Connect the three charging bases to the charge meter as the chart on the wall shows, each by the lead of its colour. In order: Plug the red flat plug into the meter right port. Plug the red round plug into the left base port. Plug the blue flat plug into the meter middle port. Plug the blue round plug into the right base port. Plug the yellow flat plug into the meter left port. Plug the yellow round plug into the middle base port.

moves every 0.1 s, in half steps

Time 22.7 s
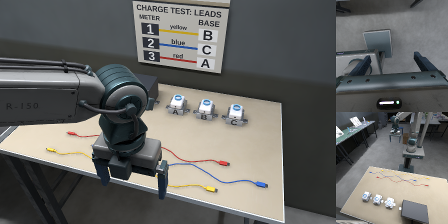C539 R477614330499600499596500473110e402533289

hold
B504500494
B516500480
B530499461
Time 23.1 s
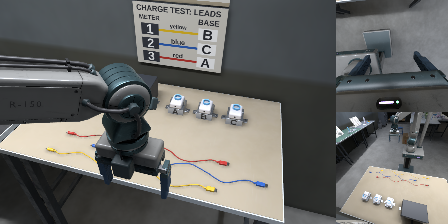C539 R479614331500600500595500470110e403533291

R502502505 B541498446
B546497440
B545498443
B538498453
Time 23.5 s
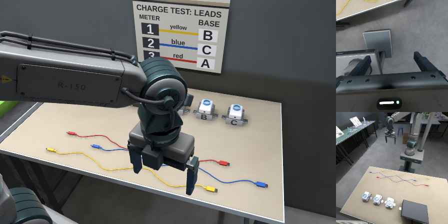C539 R493614335499600499589500454110e410533308

B526499467
B512500485
hold
hold
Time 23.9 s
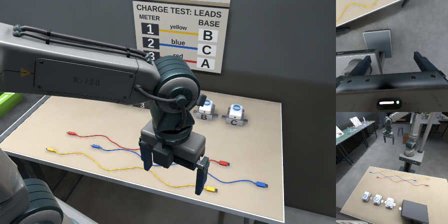C539 R496614336499600500586500450110e414533315

hold
hold
hold
hold
R500504500
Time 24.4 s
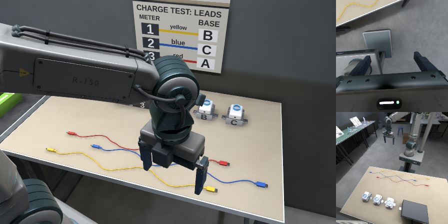C539 R496614336499600499587500450110e414533314

R500516500e500516500
R500532500e500534500
R500544500e500542500
R500548500e502540501
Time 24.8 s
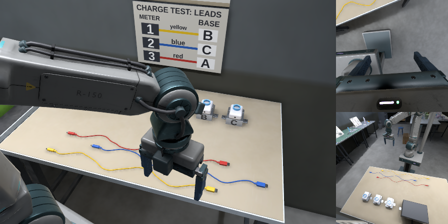C539 R496620336499600499587500450110e414539315

R500546500e502540501
R502538501e500540500
R500524500e496538499
R500508500
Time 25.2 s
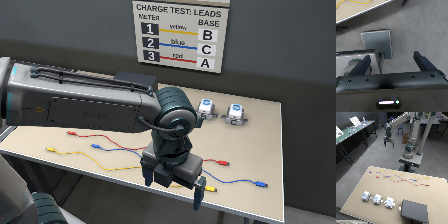C539 R496629336499600499587500450110e414547315

hold
hold
hold
hold
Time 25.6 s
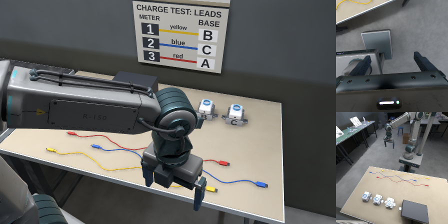C539 R496629336499600500587500450110e414548315

R507510514501506498496
R516518530502514494487
R525528545503522493500
R532534554504528491491
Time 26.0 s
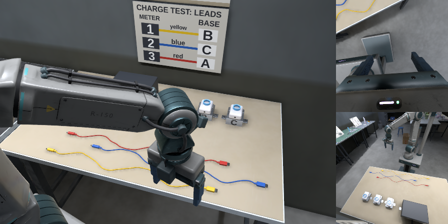C539 R499632341502600501581498442097e417547317

R536540562504532489500
R537542564507534488491
R537542564507534488500
R539540563505534487491
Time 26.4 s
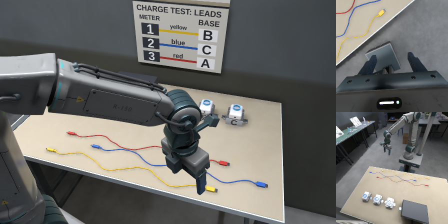C539 R507642355511599502564495423079e425547325

R539540563505534487500
R539540565505534487491
R539542565507534488500
R539542565507534488491
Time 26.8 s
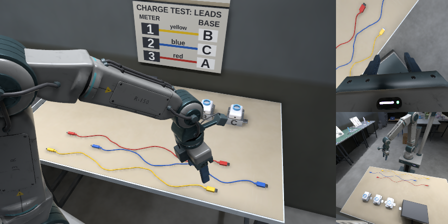C539 R516651369521598502541493409061e434549335

R538540562505534487500
R538540562505534487491
R538540562505534487500
R536540562504534489491
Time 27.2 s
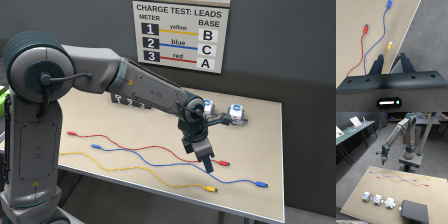C539 R524660382530595498515493401043e443553349

R534540561506534490500
R536540560507532488500
R539542565504528489500
R540546572504526491500
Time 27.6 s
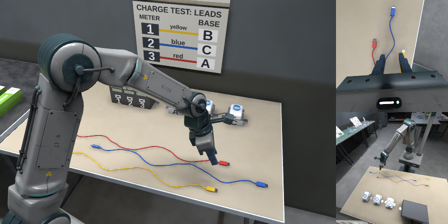C539 R532669396536593493491496401034e449561366

R540548572504524491500
R535542563504520491500
R526530547502514494500
R519520533501510496500
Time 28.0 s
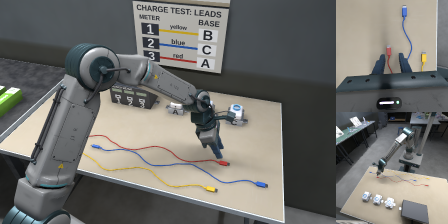C539 R540678410540591489475499403034e454573381

R511510515
R502504505
hold
hold
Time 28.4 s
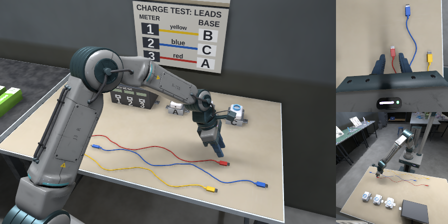C539 R541680412541591488473500404034e454575384

R506518496
R511536494
R513546494
R511544494
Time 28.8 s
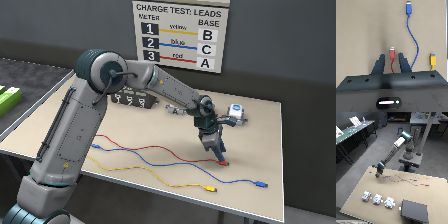C539 R543686411540591488473499404034e457578386

R508540497
R503532499
R500520500
R500510500
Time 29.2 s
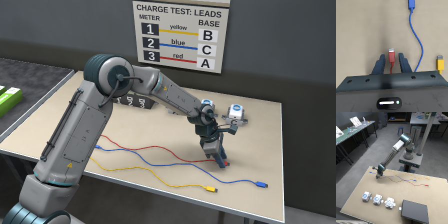C539 R544693410541591488473500404034e459582388

R500506500
R500506500
hold
hold
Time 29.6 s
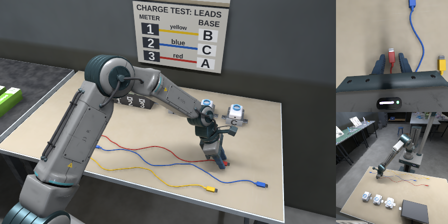C539 R544694410541591488473500404034e460583388

R500500500502500501466
hold
hold
hold
hold
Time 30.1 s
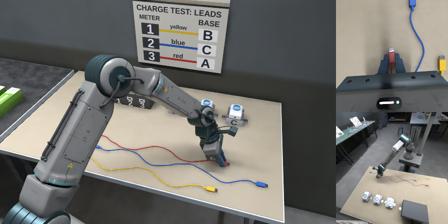C539 R544694410540591489473500404015e460583388

hold
R494478504501496498500
R487454512501490498500
R471434523500484500500
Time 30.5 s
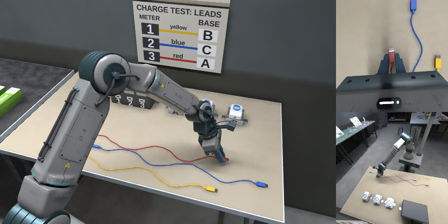C539 R542688412542591492478501402015e458579386

R459428533499480502500
R445444541498474499500
R438468546500466500500
R430488552500462500500
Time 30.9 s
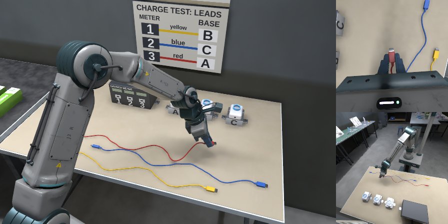C539 R530677422542591501500501400015e449570381

R424496556500462500500
R418498560500462500500
R418498560500464500500
R417500557500462500500
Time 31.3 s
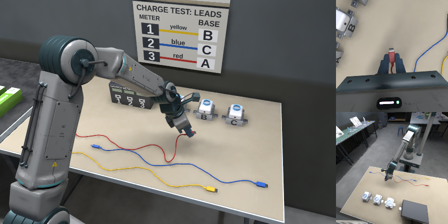C539 R512677435541590513529500404015e442567379

R416500559502462501500
R416500559502462501500
R416498559500462500500
R417498557500462500500
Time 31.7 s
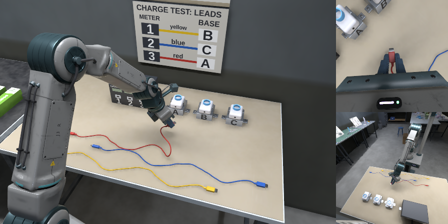C539 R494677448535590524555501417015e437565378

R417500557500462500500
R417500557500462500500
R417500557500462500500
R419500556502462501500
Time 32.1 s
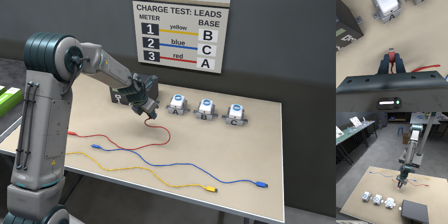C539 R476677460527590533577501436015e435565379

R424502556502464501500
R432506557500466500500
R442510559500468500500
R458522563500472500500
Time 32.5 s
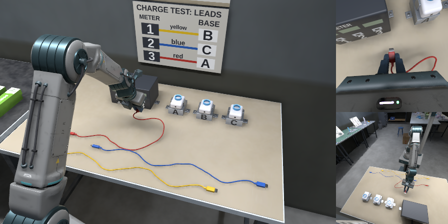C539 R462678473518590539591501457015e436568383

R471530566502476501500
R484530556502482501500
R493522538503486499500
R496510520
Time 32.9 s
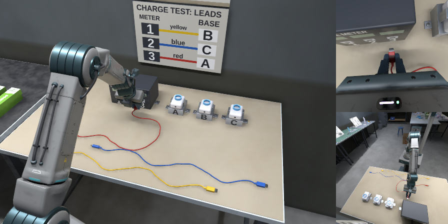C539 R459684484513590542595501470015e440576390

hold
hold
R501500498
R502500501
R508500507
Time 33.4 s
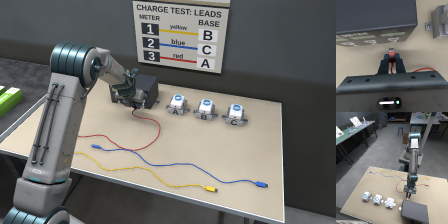C539 R459684485513590542595501470015e441576391

R516498515
R517498517
R512498518
R509500516
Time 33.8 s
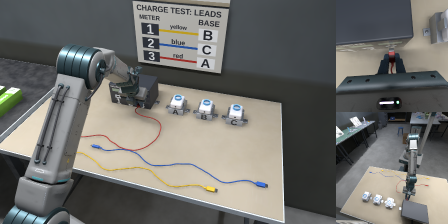C539 R462684488513590542595501469015e443579393

R507500516
R506498517
R505500519
R507500525
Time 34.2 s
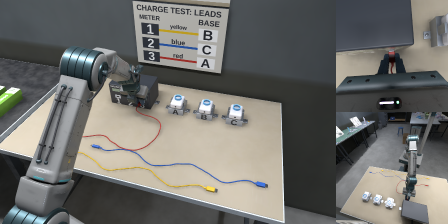C539 R462684491512590541595501470015e444581394

R509500527
R506500522
R505500519
R503500510505500498500
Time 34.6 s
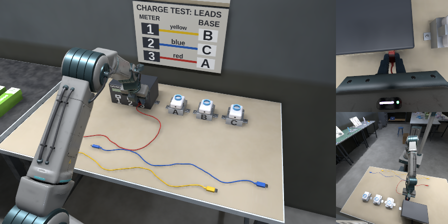C539 R463684491512591540595501470015e444583395

R500500500
R499500497
R499500497
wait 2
R501500498500500500518
hold
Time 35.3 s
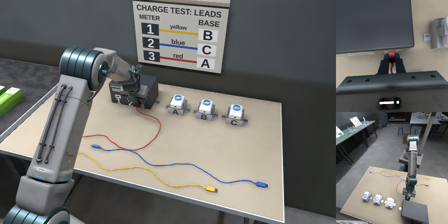C539 R463684491513590542595501470015e443581395

R498500499
hold
hold
hold
hold
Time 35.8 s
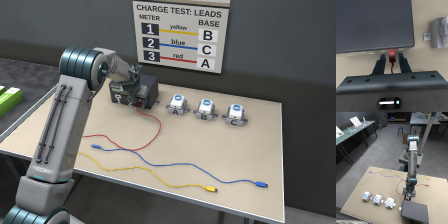C539 R463684491513590542595500470033e443581395

hold
hold
hold
R499480491500498500500
R495462481500494500500
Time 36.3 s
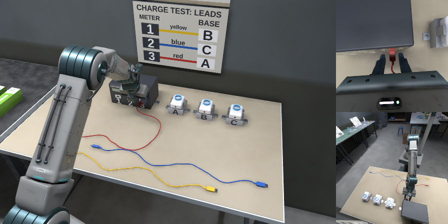C539 R462681490512590542596500471033e443580394

R483452472500488500500
R473454470498482499500
R463470474498474499500
R458490477500466500500e531488471
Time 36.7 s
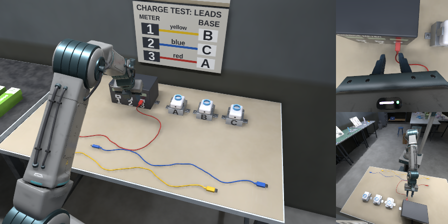C539 R455673484506590543599500487033e445573386

R454502480499464502500
R452502479497464501500
R451504478498464499500
R451506476500464500500
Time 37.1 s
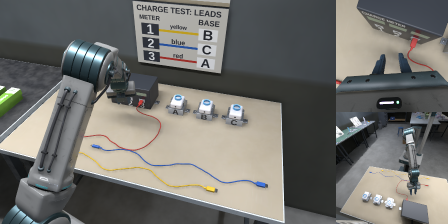C539 R445674480494590543599500515033e451572381

R451504478500464500500
R451504478500464500500
R451506476498464499500
R453504477498464499500
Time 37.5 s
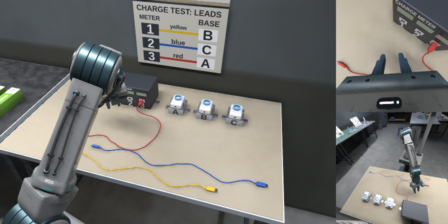C539 R434675475483590539591499541033e455572379

R451504476499464502500
R449506476499464502500
R451506476500464500500
R451504476498464499500
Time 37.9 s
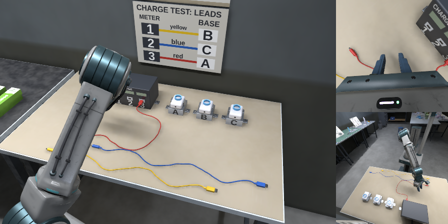C539 R423676469473590533577500564033e460575379

R454506475498466499500
R455506478500466500500
R455506478500464500500
R456508476498464499500
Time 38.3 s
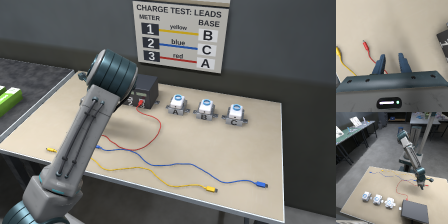C539 R413677464465591524557500582033e463578380

R441514470498466499500
R427520462499468502500
R423524461499470502500
R428526465500474500500
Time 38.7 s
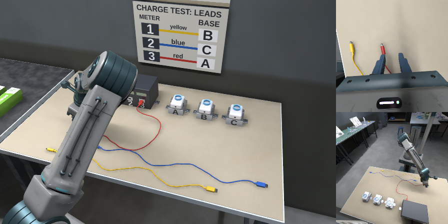C539 R398681457460590515536500593033e462581385

R444522473500480500500
R462514481500486500500
R483508489
hold
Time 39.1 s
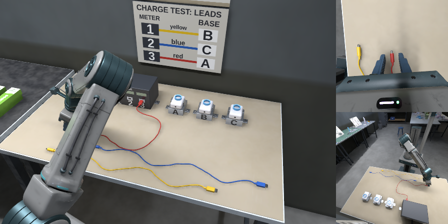C539 R391684453459591512527500596033e459582388

hold
hold
R503514499
R505530498
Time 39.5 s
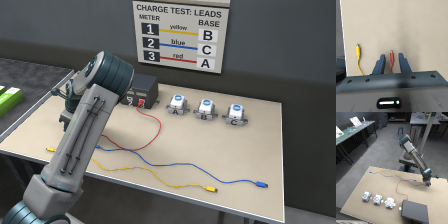C539 R391686453459590512528500596033e460583388

R505536498
R503530499
R499520497
R501512498
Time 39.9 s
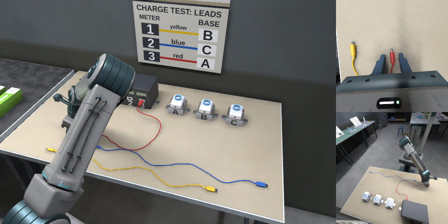C539 R392692453459591511528500596033e460586391

R500506500
R500504500
hold
hold
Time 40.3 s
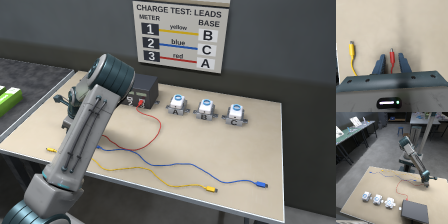C539 R392693453459590512528500596033e460586391

R500500500500498500467
hold
hold
hold
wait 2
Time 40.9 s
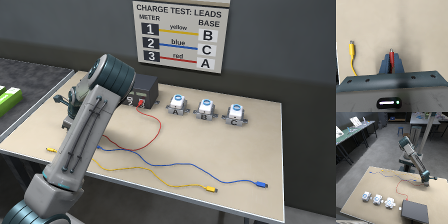C539 R392693453459590511527500596011e460587391

R507480503500506500500
R517456505500510500500
R535438505500514500500
R549432507500520500500e517462451
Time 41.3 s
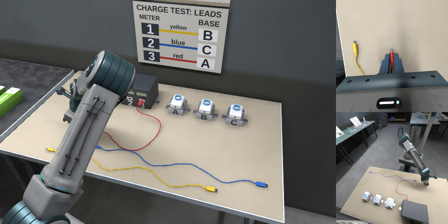C539 R397683454460591515535500594011e461581386

R557446508500528500500e515464452
R564468506500532500500
R574486508500534500500
R582494509500536500500
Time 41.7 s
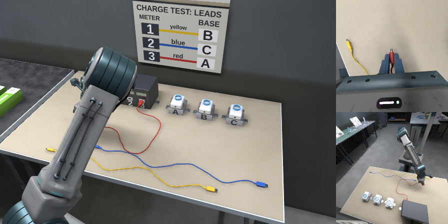C539 R412677455465591524557500582011e463574376

R584498510500536500500
R585500508500536500500
R587498509500536500500
R588498507500538500500
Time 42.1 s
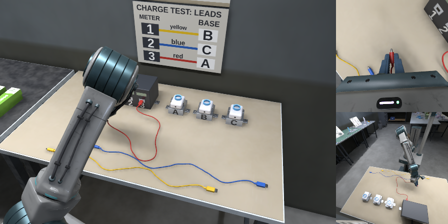C539 R431676457473591533578500563011e465571370

R588500507501538498500
R587498509501536498500
R588498507500536500500
R588498507500536500500
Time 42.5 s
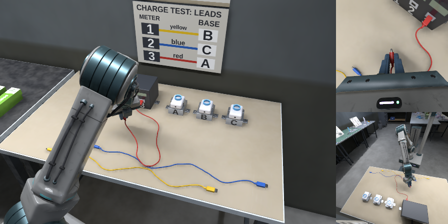C539 R450676459483591539592500539011e465569367

R588498507501536498500
R588498507501536498500
R588498507500536500500
R586498506502536501500
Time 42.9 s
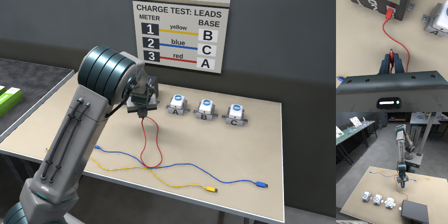C539 R470676460495591542599500513011e465569366

R583502507503536499500
R578504510501536498500
R573506516500534500500
R569512521500530500500
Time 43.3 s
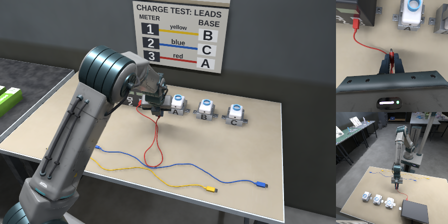C539 R486678463506590542599500486011e464570369

R563522532500526500500
R552530542501522498500
R540528540501518498500
R526518527500512500500
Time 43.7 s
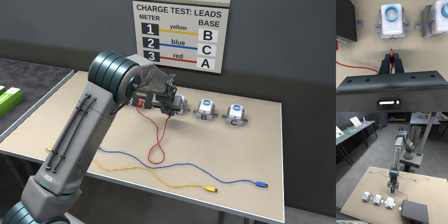C539 R497683471512591541596500471011e465578379

R514508512500506500500
hold
R500500500
hold
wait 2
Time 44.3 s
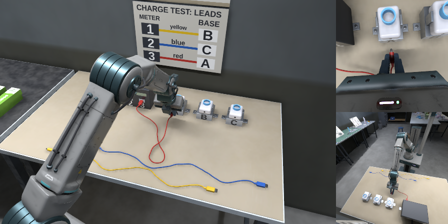C539 R498684472513591540595500470011e465579381

R503498510
R507498520503502499500
R507500525
R506500522
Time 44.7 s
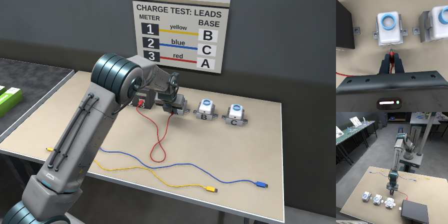C539 R499684475514590541595500469011e465581383

R506498517
R505500515
R504500517
R507500520
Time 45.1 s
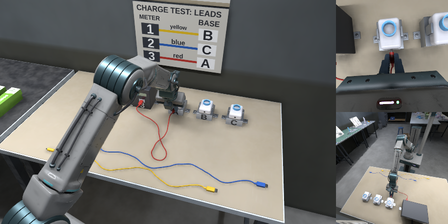C539 R500684478514590541595500469011e466584385

R507500525
R510500530
R507500525
R505498519
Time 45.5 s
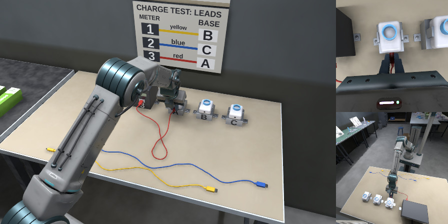C539 R501684480513591539595500469011e467586387

R501498509507500499500
R499498497
R497498497
R497498497
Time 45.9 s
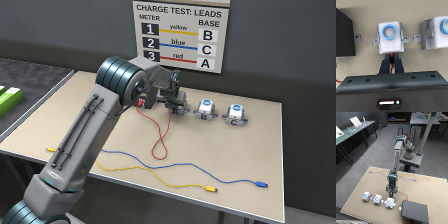C539 R501684480513590541595500469011e466585385

hold
R500498496
R500498500
hold
hold
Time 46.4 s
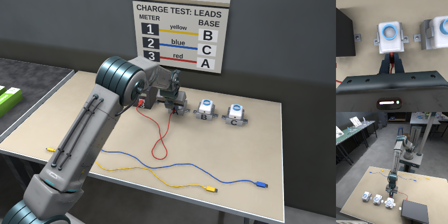C539 R501684480513590541595500469011e466585385

hold
R498500499500500500522
hold
hold
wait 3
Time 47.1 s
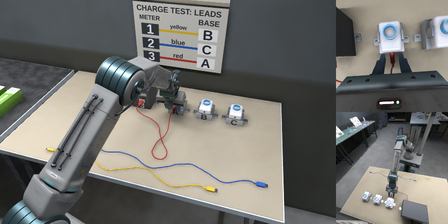C539 R501684480513590541595500469033e466585385

R498478488500502500500
R497456475500506500500
R506446459500514500500
R521452448500522500500
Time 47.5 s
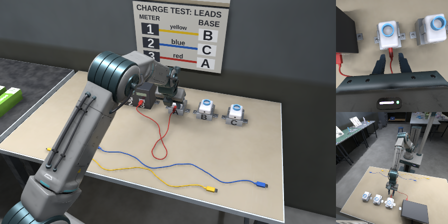C539 R501677475516590541593500464033e463578381

R542472437500530500500
R556492430499534502500
R563504428499538502500
R566504427500538500500
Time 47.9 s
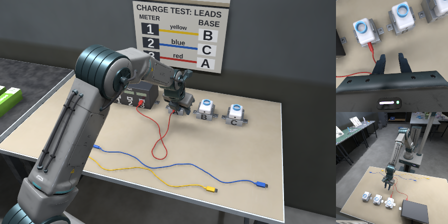C539 R512673460525590535581501442033e460572375

R562504426500538500500
R564502426500538500500
R564502426500538500500
R562504426498538499500
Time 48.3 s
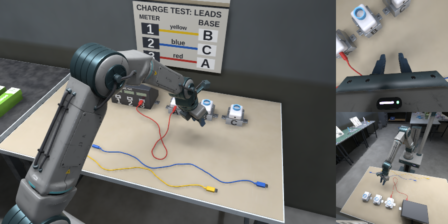C539 R526674444534590527561501421033e459570373

R562504426498538499500
R562504426500538500500
R565504425499538502500
R563504424499538502500
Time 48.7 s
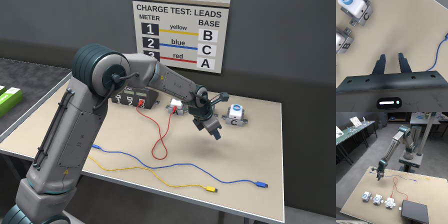C539 R539675427540590516536500407033e460570373

R562504426500538500500
R559504427500538500500
R559504427500538500500
R559508427498536499500
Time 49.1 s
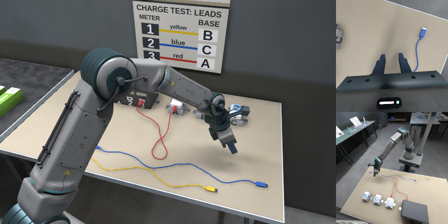C539 R552676411542591504508501400033e464573373

R559512427498536499500
R560518425500534500500
R559524427500532500500
R556528430500528500500
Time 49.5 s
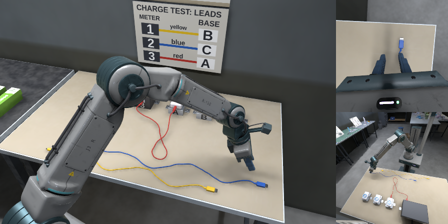C539 R566680394541591492482500402033e471578374

R542524448500522500500
R529516464500514500500
R513506484
R502502494500502500500
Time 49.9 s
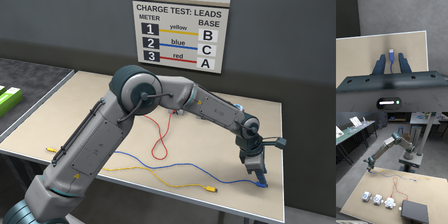C539 R572684386540591488471500404033e477583373

hold
hold
hold
hold
R501520503
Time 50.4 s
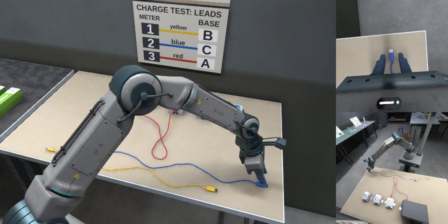C539 R572684386540591487470500405033e477583373

R503538503
R503542503
R500534500501500498500
R498522499
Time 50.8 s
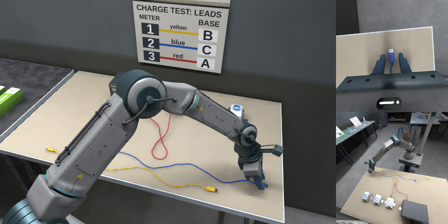C539 R572693386540591487470500405033e479587376

R499512502
R500508500
R500506500
hold
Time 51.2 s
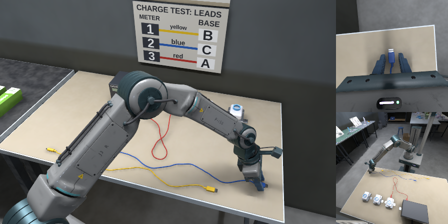C539 R572694386540591487470500405033e480588376

hold
R500500500500500500467
hold
hold
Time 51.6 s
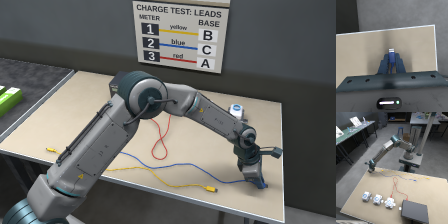C539 R572694386540591488470500405015e480588376

hold
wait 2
R493478506500496500500
R487454512500490500500e481466482
R472434521500484500500e468450477
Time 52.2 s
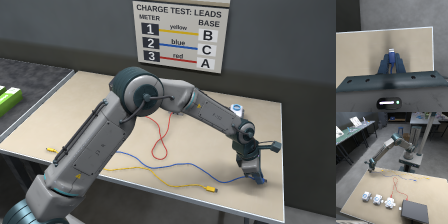C539 R570688388541591490475500403015e478585375

R460428529498480499500e457444478
R438442546498476499500
R421466559500472500500
R413486562500470500500
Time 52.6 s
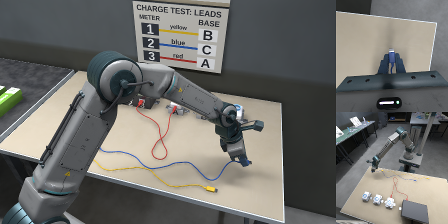C539 R556677399543590498494500400015e467573371

R410496563499470502500
R409500565499472502500
R409500565500472500500
R409500565500472500500
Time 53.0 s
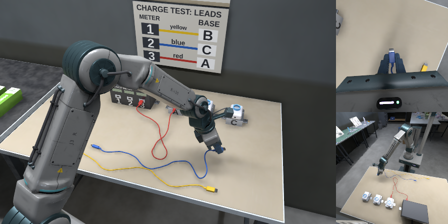C539 R536677413543590507516500401015e455567372

R408500564500472500500
R409500565500472500500
R408500564500472500500
R408500564500472500500
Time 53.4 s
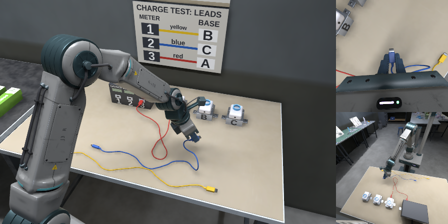C539 R516677428541590516537499407015e446564374

R408500562499472502500
R408500564501472503500
R409498565502472501500
R408498564500472500500
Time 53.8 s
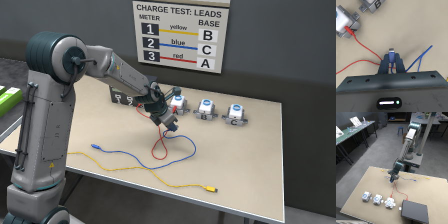C539 R496676442536590524556500417015e438563375

R408500562500472500500
R408500562500472500500
R408500564500472500500
R406500564500472500500
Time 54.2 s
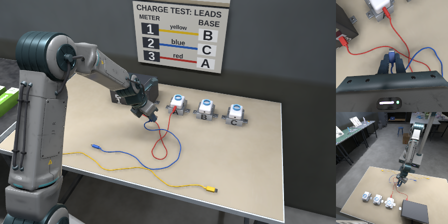C539 R476676456530590531572500431015e432564378

R406500562500472500500
R408498564500472500500
R409502565500472500500
R418506566502470501500
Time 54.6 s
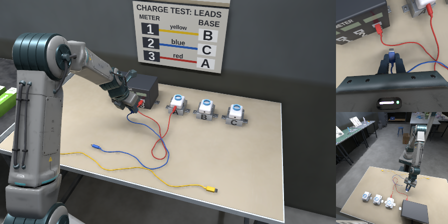C539 R456677470523590537586499448015e427566382

R428512568502470501500
R450524571500472500500
R468532569500476500500e523544546
R482530555502482501500e524538537
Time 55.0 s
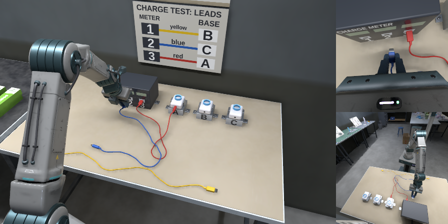C539 R446682485515590540594499466015e429574391

R493520538503488499500e517528526
R497510518e510516513
R500504504500498500500e503506503
hold
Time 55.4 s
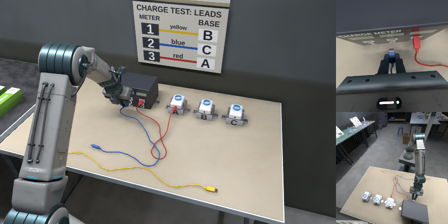C539 R445684489514590541595499470015e432578394

hold
hold
R505498509
R510498517
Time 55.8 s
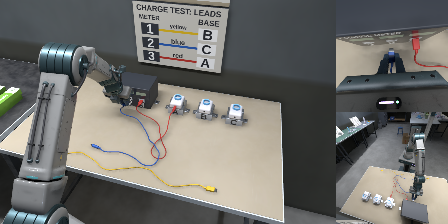C539 R446684490514590541595499470015e432578395

R512498520500498500500
R509498516
R507498516
R505500515
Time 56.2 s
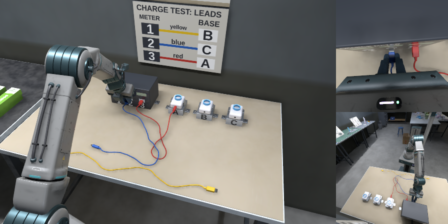C539 R448684494513590541596499471015e434581397

R505502515
R507500520
R507500526
R508500529
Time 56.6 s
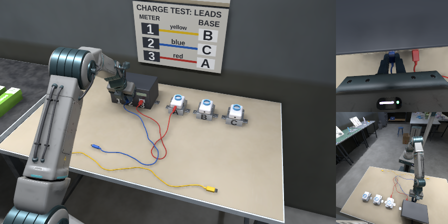C539 R449684496513591539596499470015e435583398

R506500522
R505502519507500499500
R503502510
R498502499
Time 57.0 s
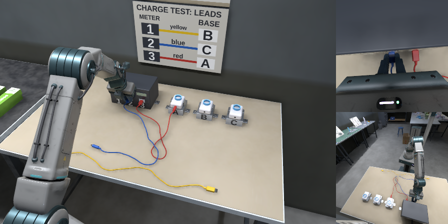C539 R449684496513590541596499470015e435583398

R497502497
hold
hold
R501500498498500499518
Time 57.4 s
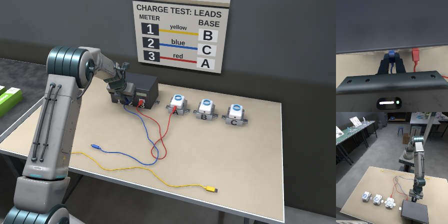C539 R449684496514590542595499470015e434582398

hold
hold
hold
hold
hold
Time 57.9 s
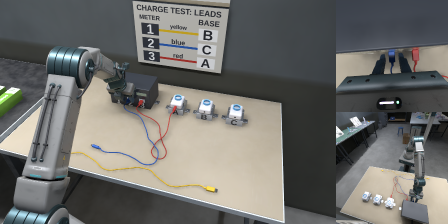C539 R449684496514590541595499470033e434582398

R497478490500498500500
R493458480500494500500
R487450467502486501500
R484458459499478502500
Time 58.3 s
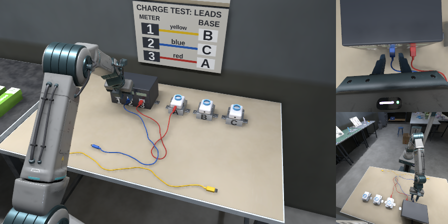C539 R447677492512590543597499476033e435576392

R483474457499472502500
R480490458500466500500
R478502457500462500500
R479504455500460500500
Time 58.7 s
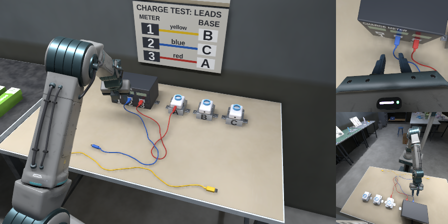C539 R442674482500590544600499500033e442570384

R479504455499462502500
R479506455499462502500
R479506455499462502500
R480506453501462503500
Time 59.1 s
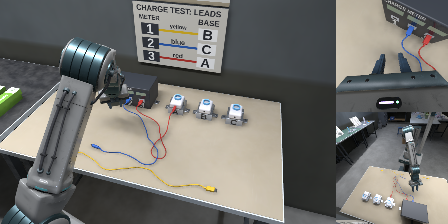C539 R438674472487589543596500529033e453569377

R480506453502462501500
R480504453500462500500
R479504455499462502500
R481506456499462502500
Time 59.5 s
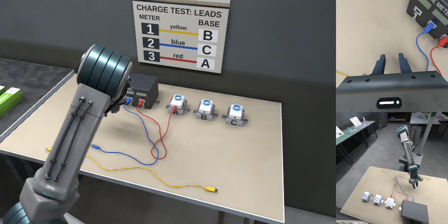C539 R433675462475589538583500555033e463571370

R481508456500462500500
R479508455500462500500e550522481
R477512445499462502500e547522480
R477518435499466502500e536514475
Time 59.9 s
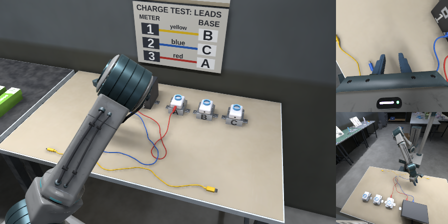C539 R428677452464589530564500577033e473575366

R468524423500468500500
R467530420500470500500
R476526437499478502500
R485518457499486502500
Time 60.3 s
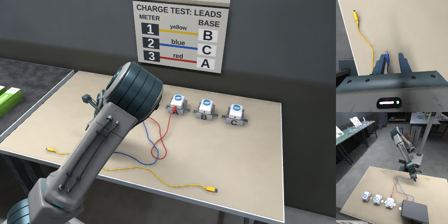C539 R422682436458588522546500589033e478576362

R492510477
hold
hold
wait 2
R500500500500498500500
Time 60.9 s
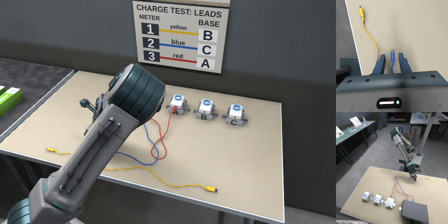C539 R421683433458588521544500590033e479576361

R500510500
R499526502
R497536503
R499534502
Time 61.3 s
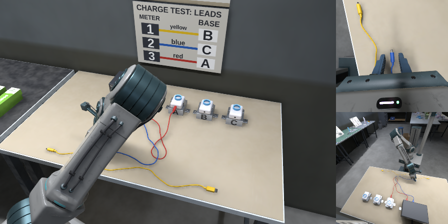C539 R421688434457588520543500590033e479579364

R500526500
R501516498
R500510500
R500506500
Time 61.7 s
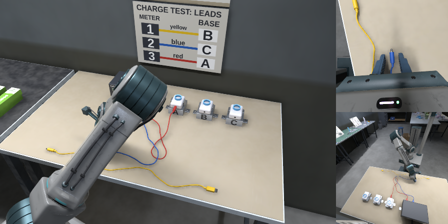C539 R421692434457588520543500590033e480581367

hold
hold
R500500500500500500467
hold
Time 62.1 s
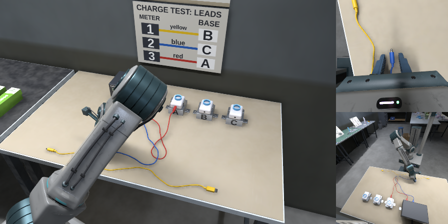C539 R421693434457588520543500590024e480581367

hold
hold
hold
hold
R508478501500504500500
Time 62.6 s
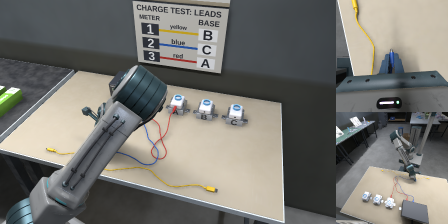C539 R421692434457588520543500590010e480581367

R520456504500508500500
R537436504500514500500
R555432507500520500500
R578448510500526500500
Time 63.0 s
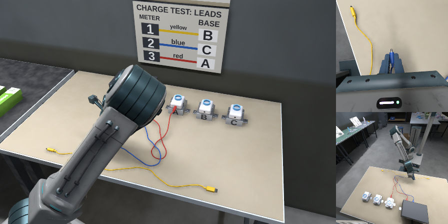C539 R431679435461588526554500584010e479575356

R597470511500530500500
R608488511500532500500
R612496510500532500500
R612500510500532500500
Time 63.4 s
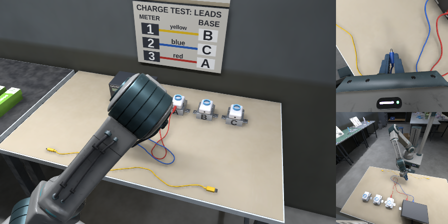C539 R454676437468588534573500569010e482573347

R613500508500532500500
R613500508501532498500
R612500510501530498500
R612498510500530500500
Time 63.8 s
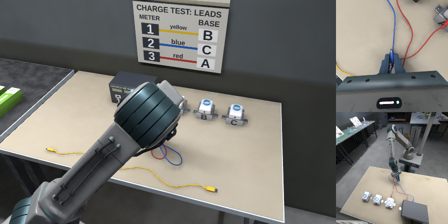C539 R479677439476588541587500550010e485575343

R613498508500532500500
R613500508501532498500
R612498510501532498500
R613498508501532498500
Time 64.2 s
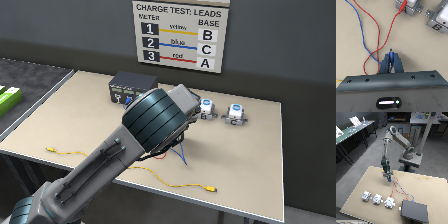C539 R504676441487588545596500527010e489579342

R611498508500530500500
R611498508500530500500
R613500508501532498500
R613500508501532498500
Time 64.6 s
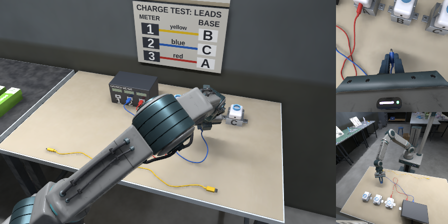C539 R529676442498588547600500504010e492584345

R610500510501532498500e522534522
R604504516501532498500
R594512523501530498500
R578522536501526498500
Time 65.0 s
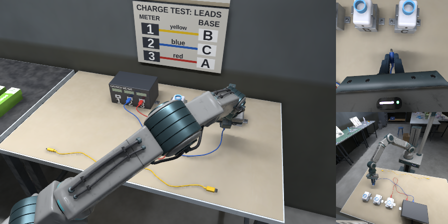C539 R551678446509588546598500481010e497592352

R562530544501522498500
R542528540501516498500
R527522530501512498500
R513512516
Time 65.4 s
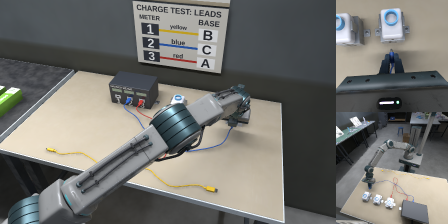C539 R560684454514588545595500470010e498602362

R504504506500502500500
hold
R498498499
hold
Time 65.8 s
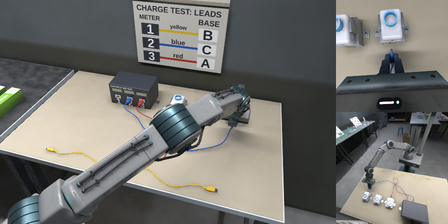C539 R560684454514588545595500470010e498603363

R505498509
R509496514502500501500
R510498519
R509498516
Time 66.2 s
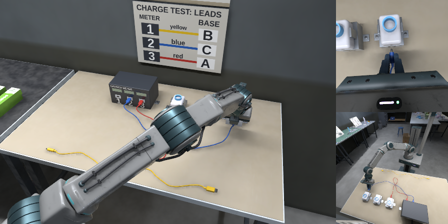C539 R561684457514588545595501470010e499606365

R506500517501500498500
R504500517
R504500517
R504498521
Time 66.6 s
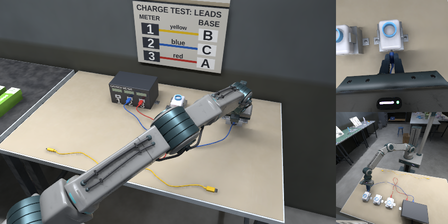C539 R563684460514588545595500470010e498609369

R507498526
R508498529
R506498524
R503498519
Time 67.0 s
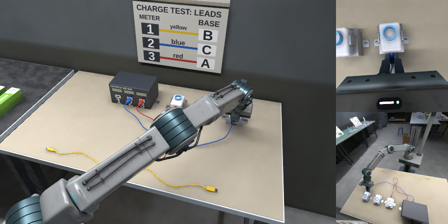C539 R563684461513589544595500470010e498613372

R499498508
R497498497
R495498496
R495498496
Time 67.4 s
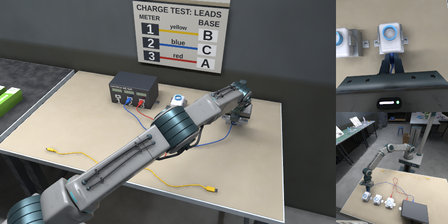C539 R563684461515588546595499469010e498610370

R495498496
hold
R498498499500500500500
hold
hold
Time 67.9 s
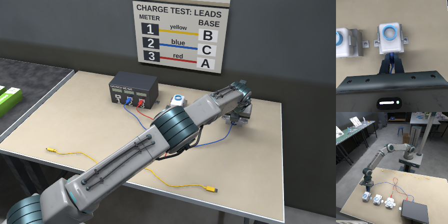C539 R563684461516588546595499469010e498610370

hold
R500498500
hold
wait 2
R500500500501500498523
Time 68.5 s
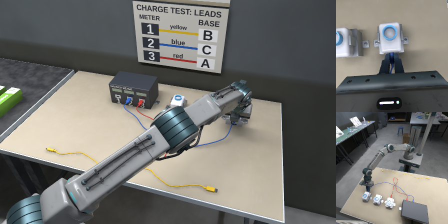C539 R563684461515588546595499469010e498610370

hold
R499500497500500500500
hold
R500498500
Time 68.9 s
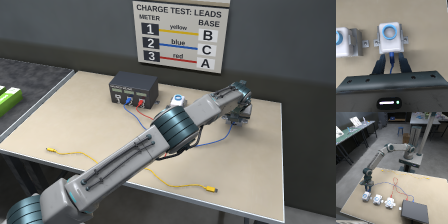C539 R563684461516587546595499469033e498610369

hold
hold
R499498497
R496480490499502502500
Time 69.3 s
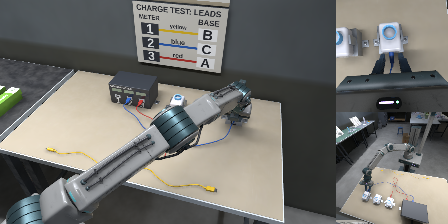C539 R563684461516588546595499469033e498610369

R494458478499504502500
R489448463499512502500
R484454455499522502500
R481472450499530502500
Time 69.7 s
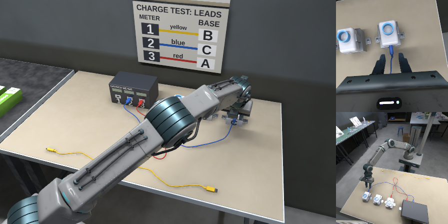C539 R561674454519588544592500460033e495597364

R480490447499534502500
R478502446499538502500
R477502445499538502500
R477502444499538502500
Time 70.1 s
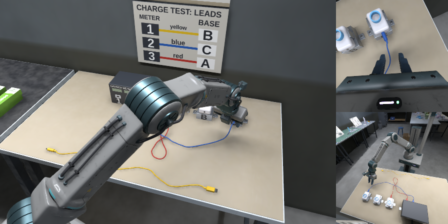C539 R556673442529588537577501437033e486583361

R477504444499538502500
R477504444499538502500
R477504444499538502500
R477504444499538502500
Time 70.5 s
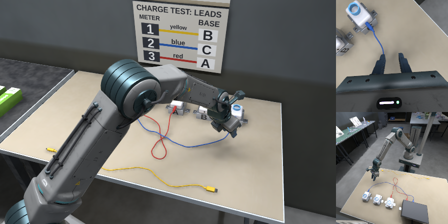C539 R551674429537589527556502417033e475574363

R477504445499538502500
R475504445499538504500
R475504443499538504500
R475504443497538501500
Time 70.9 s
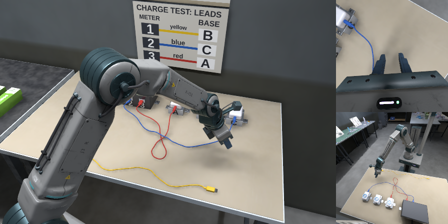C539 R545675417542590515530502405033e465569366

R477504445497538501500
R476506447499538502500
R477508445499536502500
R469514436499534502500
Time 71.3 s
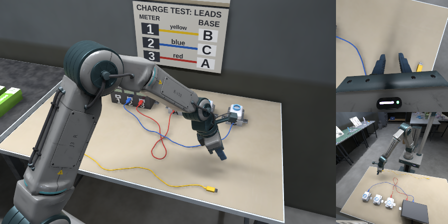C539 R540676405543590502502501400033e456566370

R465520426499534502500
R464526419499532502500
R463528421499530502500
R469524438497522501500
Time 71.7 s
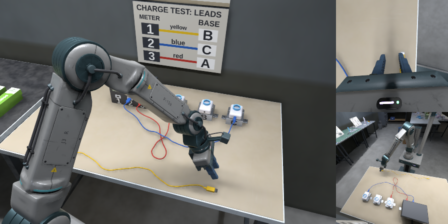C539 R532682388541591491477501403033e451564371

R480516460497514501500e496498500
R491510479499508502500
hold
hold
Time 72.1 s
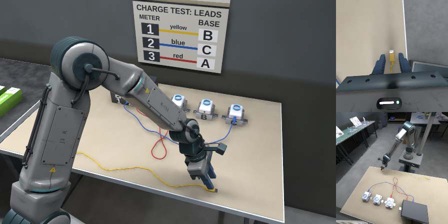C539 R529684382540591488470500404033e450564371

hold
R500518500
R499536502
R499540502
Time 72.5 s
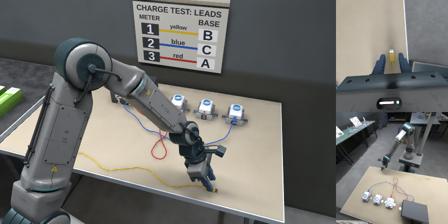C539 R529688383540591488470500404033e452566373

R500532500
R500522500
R500512500
R500506500
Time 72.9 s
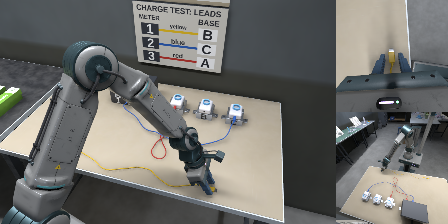C539 R529693383540591488471500404033e454569376

R500504500
R500504500
hold
hold
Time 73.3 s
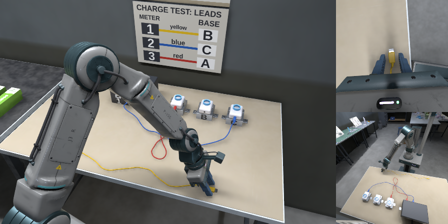C539 R529694383540591488471500404033e454570377

R500500500500500500467
hold
hold
hold
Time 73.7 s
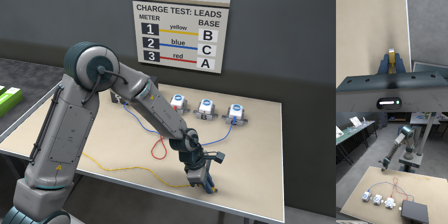C539 R529694383540591488471500404015e454570377

hold
hold
R495478507500496500500
R488456514500492500500
R476436523500486500500
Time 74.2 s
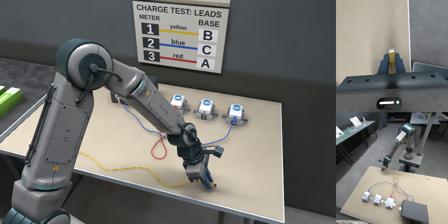C539 R527687385541591490475500403015e451566374

R466430536500480500500
R451444552500474500500
R435466567500470500500
R427484576500468500500
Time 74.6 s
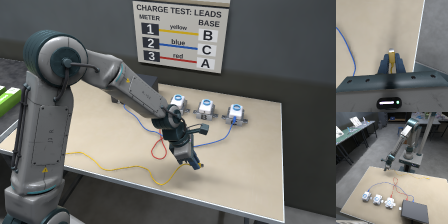C539 R515677397542591498495500400015e441559367

R424494577499468502500
R424500577499468502500
R422500577500468500500
R419500578500468500500
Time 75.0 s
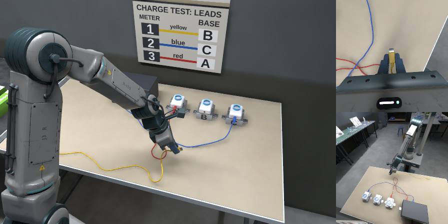C539 R499676414541591508520500402015e433558367

R421500578500468500500
R421500578502470501500
R421498578502470501500
R422498577500468500500
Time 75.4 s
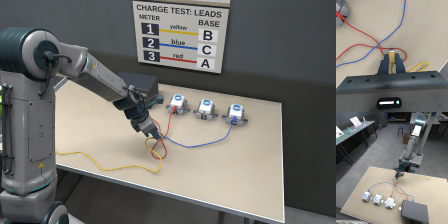C539 R481676431538591518542500409015e427558370

R422500577499468502500
R419500578501468503500
R419498578502468501500e493510517
R420498576500468500500e494512519
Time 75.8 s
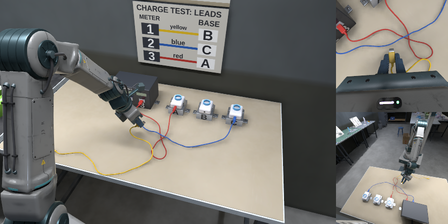C539 R464676449532591526563500422015e425560373

R422498577500468500500e495514524
R420498576502468501500
R420500576502470501500
R420500576500468500500
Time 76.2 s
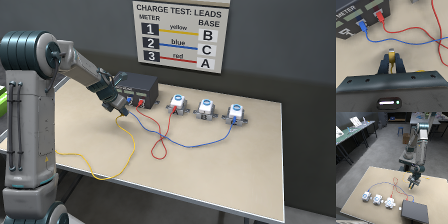C539 R447676466525591533579500439015e423564379

R424502577500468500500
R435506575502470501500
R447514574502470501500
R464524574502474501500
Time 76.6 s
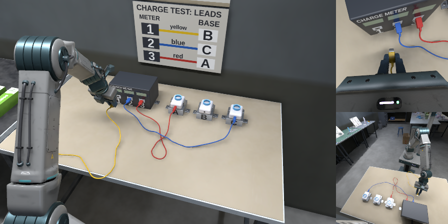C539 R433678482516591538591501459015e424570388

R478530571500478500500
R489528556500482500500
R496520537502488501500
R499510519502494501500
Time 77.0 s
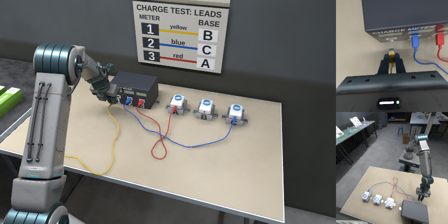C539 R431684493512591540595501469015e427579397

hold
hold
hold
hold
R507500509
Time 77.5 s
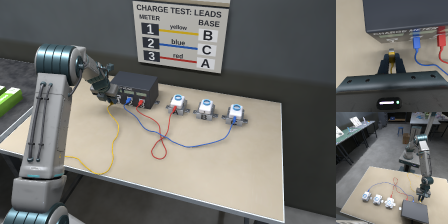C539 R431684493511591540595501470015e428580397

R512498518502498501500
R512500518
R510500517
R506500517
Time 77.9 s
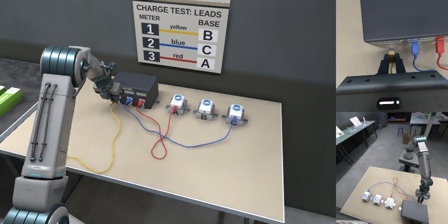C539 R433684497511591541596502471015e430582399

R504500517
R505500515
R507500520
R507500525
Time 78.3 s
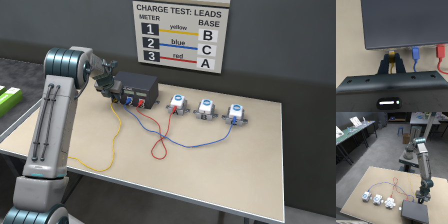C539 R434684500510591540596502471015e431585401

R510500528
R506500522
R507500520
R503500510507500499500
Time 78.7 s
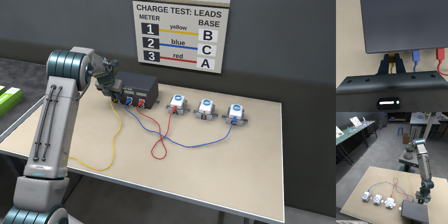C539 R434684501510592538596502471015e431587402

R499500497
R498500495
R500500496
hold
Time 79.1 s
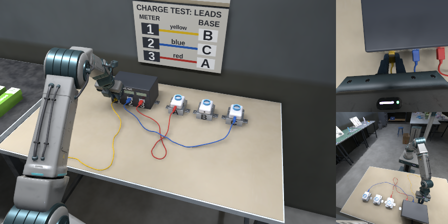C539 R434684501511590541596502471015e430585401

hold
R499500497498500499518
hold
hold
hold
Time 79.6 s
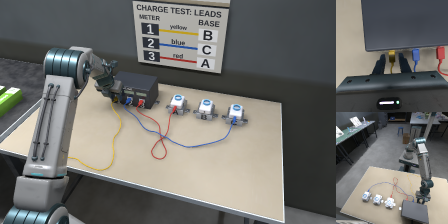C539 R434684500511591541596501471033e430585401

hold
hold
R497478490500498500500
R493458480500494500500
R484448465500486500500
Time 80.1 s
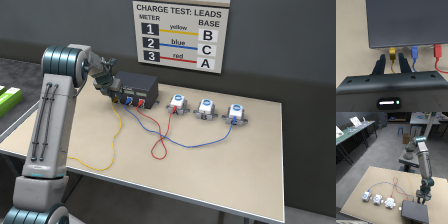C539 R433679498510591541596501473033e430581398

R477456456500480500500
R469472453500472500500
R461490452500464500500
R458502453500462500500
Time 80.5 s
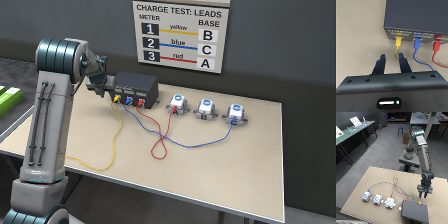C539 R426673488502591542600501493033e434573389

R457504451500462500500
R455504450498462499500e534486475
R457504451498462499500
R457504451500462500500
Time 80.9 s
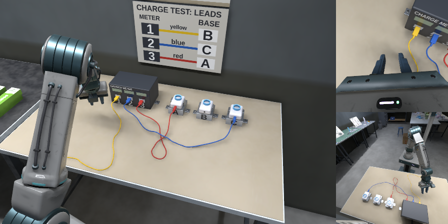C539 R417674478490591541597501522033e440569383

R456504448500462500500
R456504448498462499500
R458504449500462500500
R458504449500462500500
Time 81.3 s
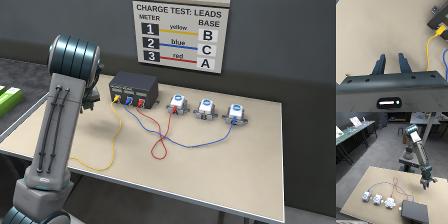C539 R407674466479590537587500549033e445568379

R456504448500462500500
R456506448498462499500
R458506449498462499500
R462506450500462500500
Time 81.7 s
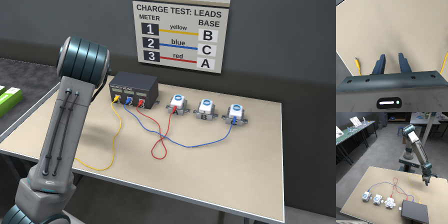C539 R397675455470591529569500572033e450568377

R462508450499462502500
R454512443497464501500
R445518433498466499500
R443526428500468500500
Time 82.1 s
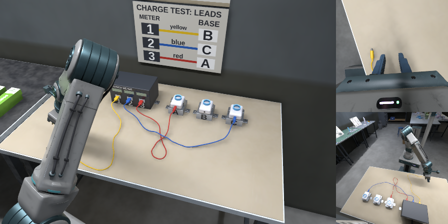C539 R387678442463591520547500588033e454570378

R446528431500472500500
R459524447500478500500
R471516465500486500500
R486508481500492500500
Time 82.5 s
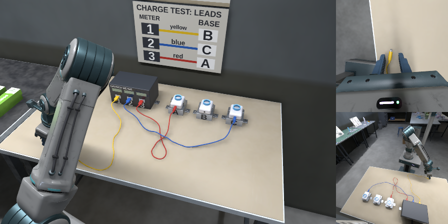C539 R378683431460591513531500595033e451570380

hold
hold
hold
R500506500500508500500
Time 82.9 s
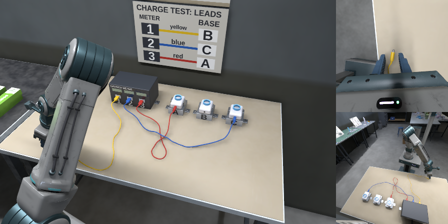C539 R377683430460591513531500595033e451570380

R500512500500516500500
R498514499500522500500
R500516500499526502500
R500514500500524500500
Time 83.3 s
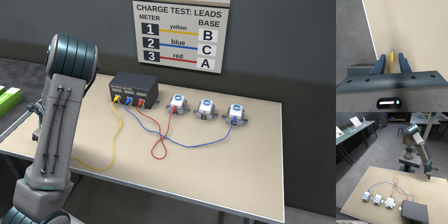C539 R377687430462591519546500589033e443567380

R500514500500520500500
R499520502500512500500
R502528501
R501522498
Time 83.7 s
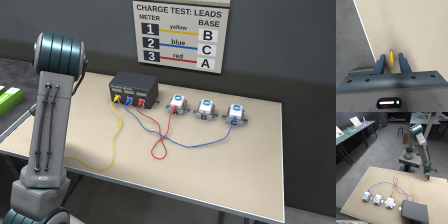C539 R377692430464591522553500585033e436567381

R499512497
R500508500
hold
R500502500
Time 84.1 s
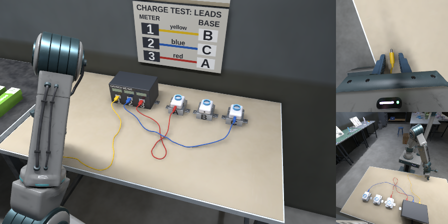C539 R377693430464591522553500585033e435567383

R501500498500500500467
hold
hold
hold
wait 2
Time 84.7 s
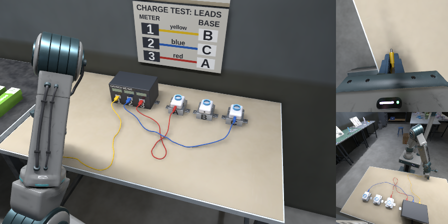C539 R377693430464591522553500585011e435567383

R509478504500504500500
R519454506500508500500
R538436507500514500500
R556432510500518500500
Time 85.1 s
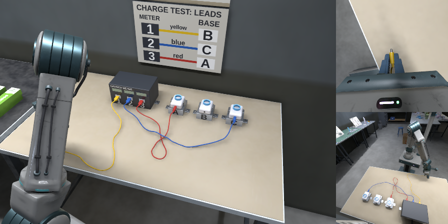C539 R383683431466591525560500580011e440563375

R580448515500522500500
R600472518500528500500
R610490520500528500500
R613496519500526500500
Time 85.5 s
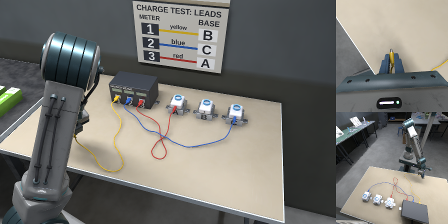C539 R405677435472591531574500567011e449560364

R613498519500526500500
R613500519500526500500
R614500517500526500500
R614500517500526500500e539510479
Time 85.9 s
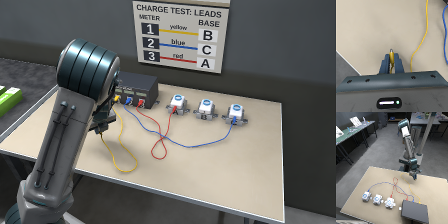C539 R430677439478591536586501551011e458561358

R612498517501526498500e535512482
R611498518501526498500e530510484
R612500517500526500500
R614500517500526500500
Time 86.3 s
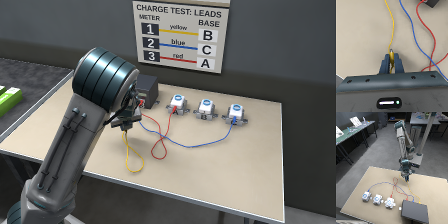C539 R454677443485591540594501533011e466564354

R614498517501526498500
R611498518501526498500
R614498517500526500500
R614498517500526500500
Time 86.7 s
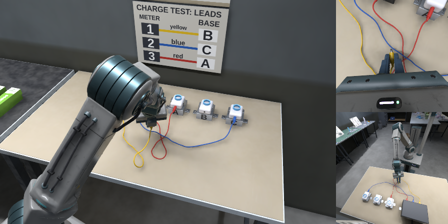C539 R479676447493591542599501515011e473568353

R614498517501526498500
R612498517501526498500
R611498518500528500500
R611500518500528500500
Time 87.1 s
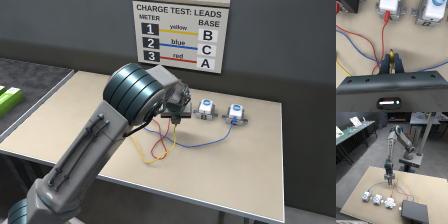C539 R504676450502591542600501494011e479573355

R604506524501526498500
R596512530501526498500
R579524540501524498500
R563530547501520498500
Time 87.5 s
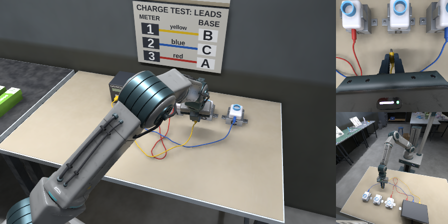C539 R524680458510591541597501476011e484582363

R543528543501514498500
R527520530501510498500
R511510515501506498500
R502504505
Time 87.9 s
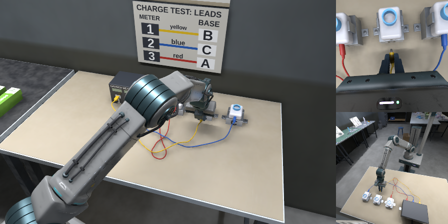C539 R529684463513591540595500470011e485589371

R500500500
hold
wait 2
R505500509
R510500519502500501500
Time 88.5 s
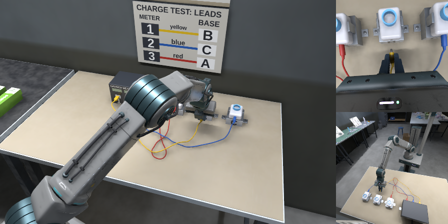C539 R529684464513591540595500470011e485589371

R509500521
R508498518
R506498517
R504502517500502500500
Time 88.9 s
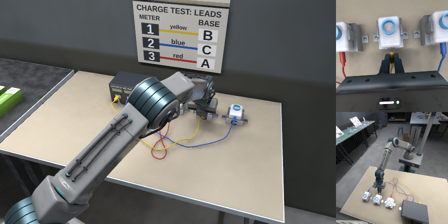C539 R531684468513590541595500470011e486593374

R506500517
R507500520
R509500525
R510500530
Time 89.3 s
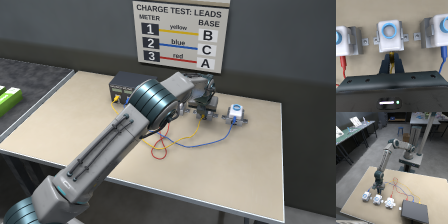C539 R532684471512591540595501469011e486596376

R506500524
hold
R503500508
R499500497e506488481
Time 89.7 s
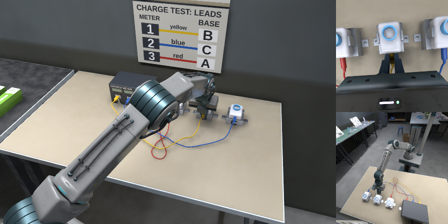C539 R532684471512591539595500469011e486596377

R498500495505500498500e506492485
hold
R500500496
hold
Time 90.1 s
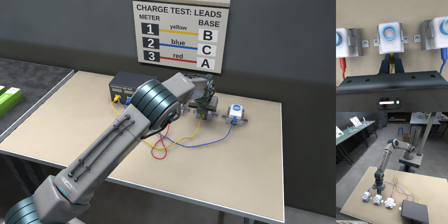C539 R532684471513590541595500469011e486595375

R499500497499500502522
hold
R499498497
hold
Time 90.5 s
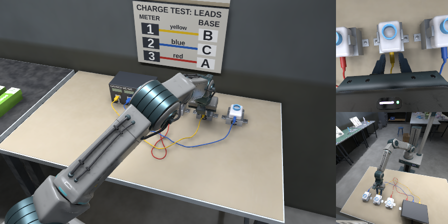C539 R532684470513590541595501469033e486595375

R499496497
R499484493
R495468485
R493450475
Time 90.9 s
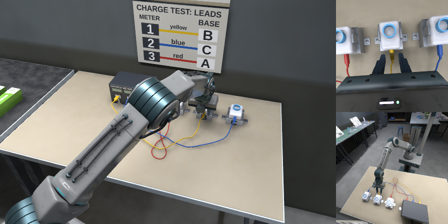C539 R531679468513590541595501469033e486592373

R490436466
R486430454
R482430448
R484438448
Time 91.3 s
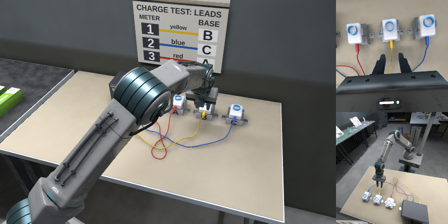C539 R528664458513590541595500469033e481580363

R485448455
R490462466
R492476477
R497488490
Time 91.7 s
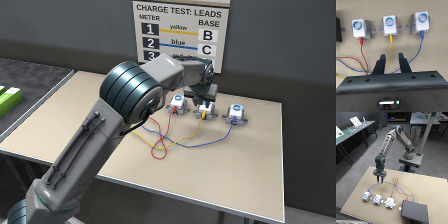C539 R526657451513590541595501469033e477573356

R499496497
hold
hold
hold
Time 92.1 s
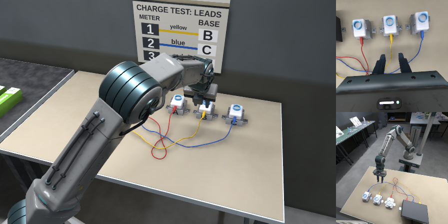C539 R526656451513590541595501469033e477572356

hold
hold
hold
hold
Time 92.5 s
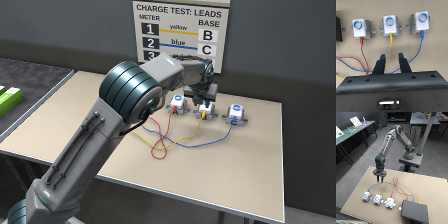C539 R526656451513590541595501469033e477572356

done
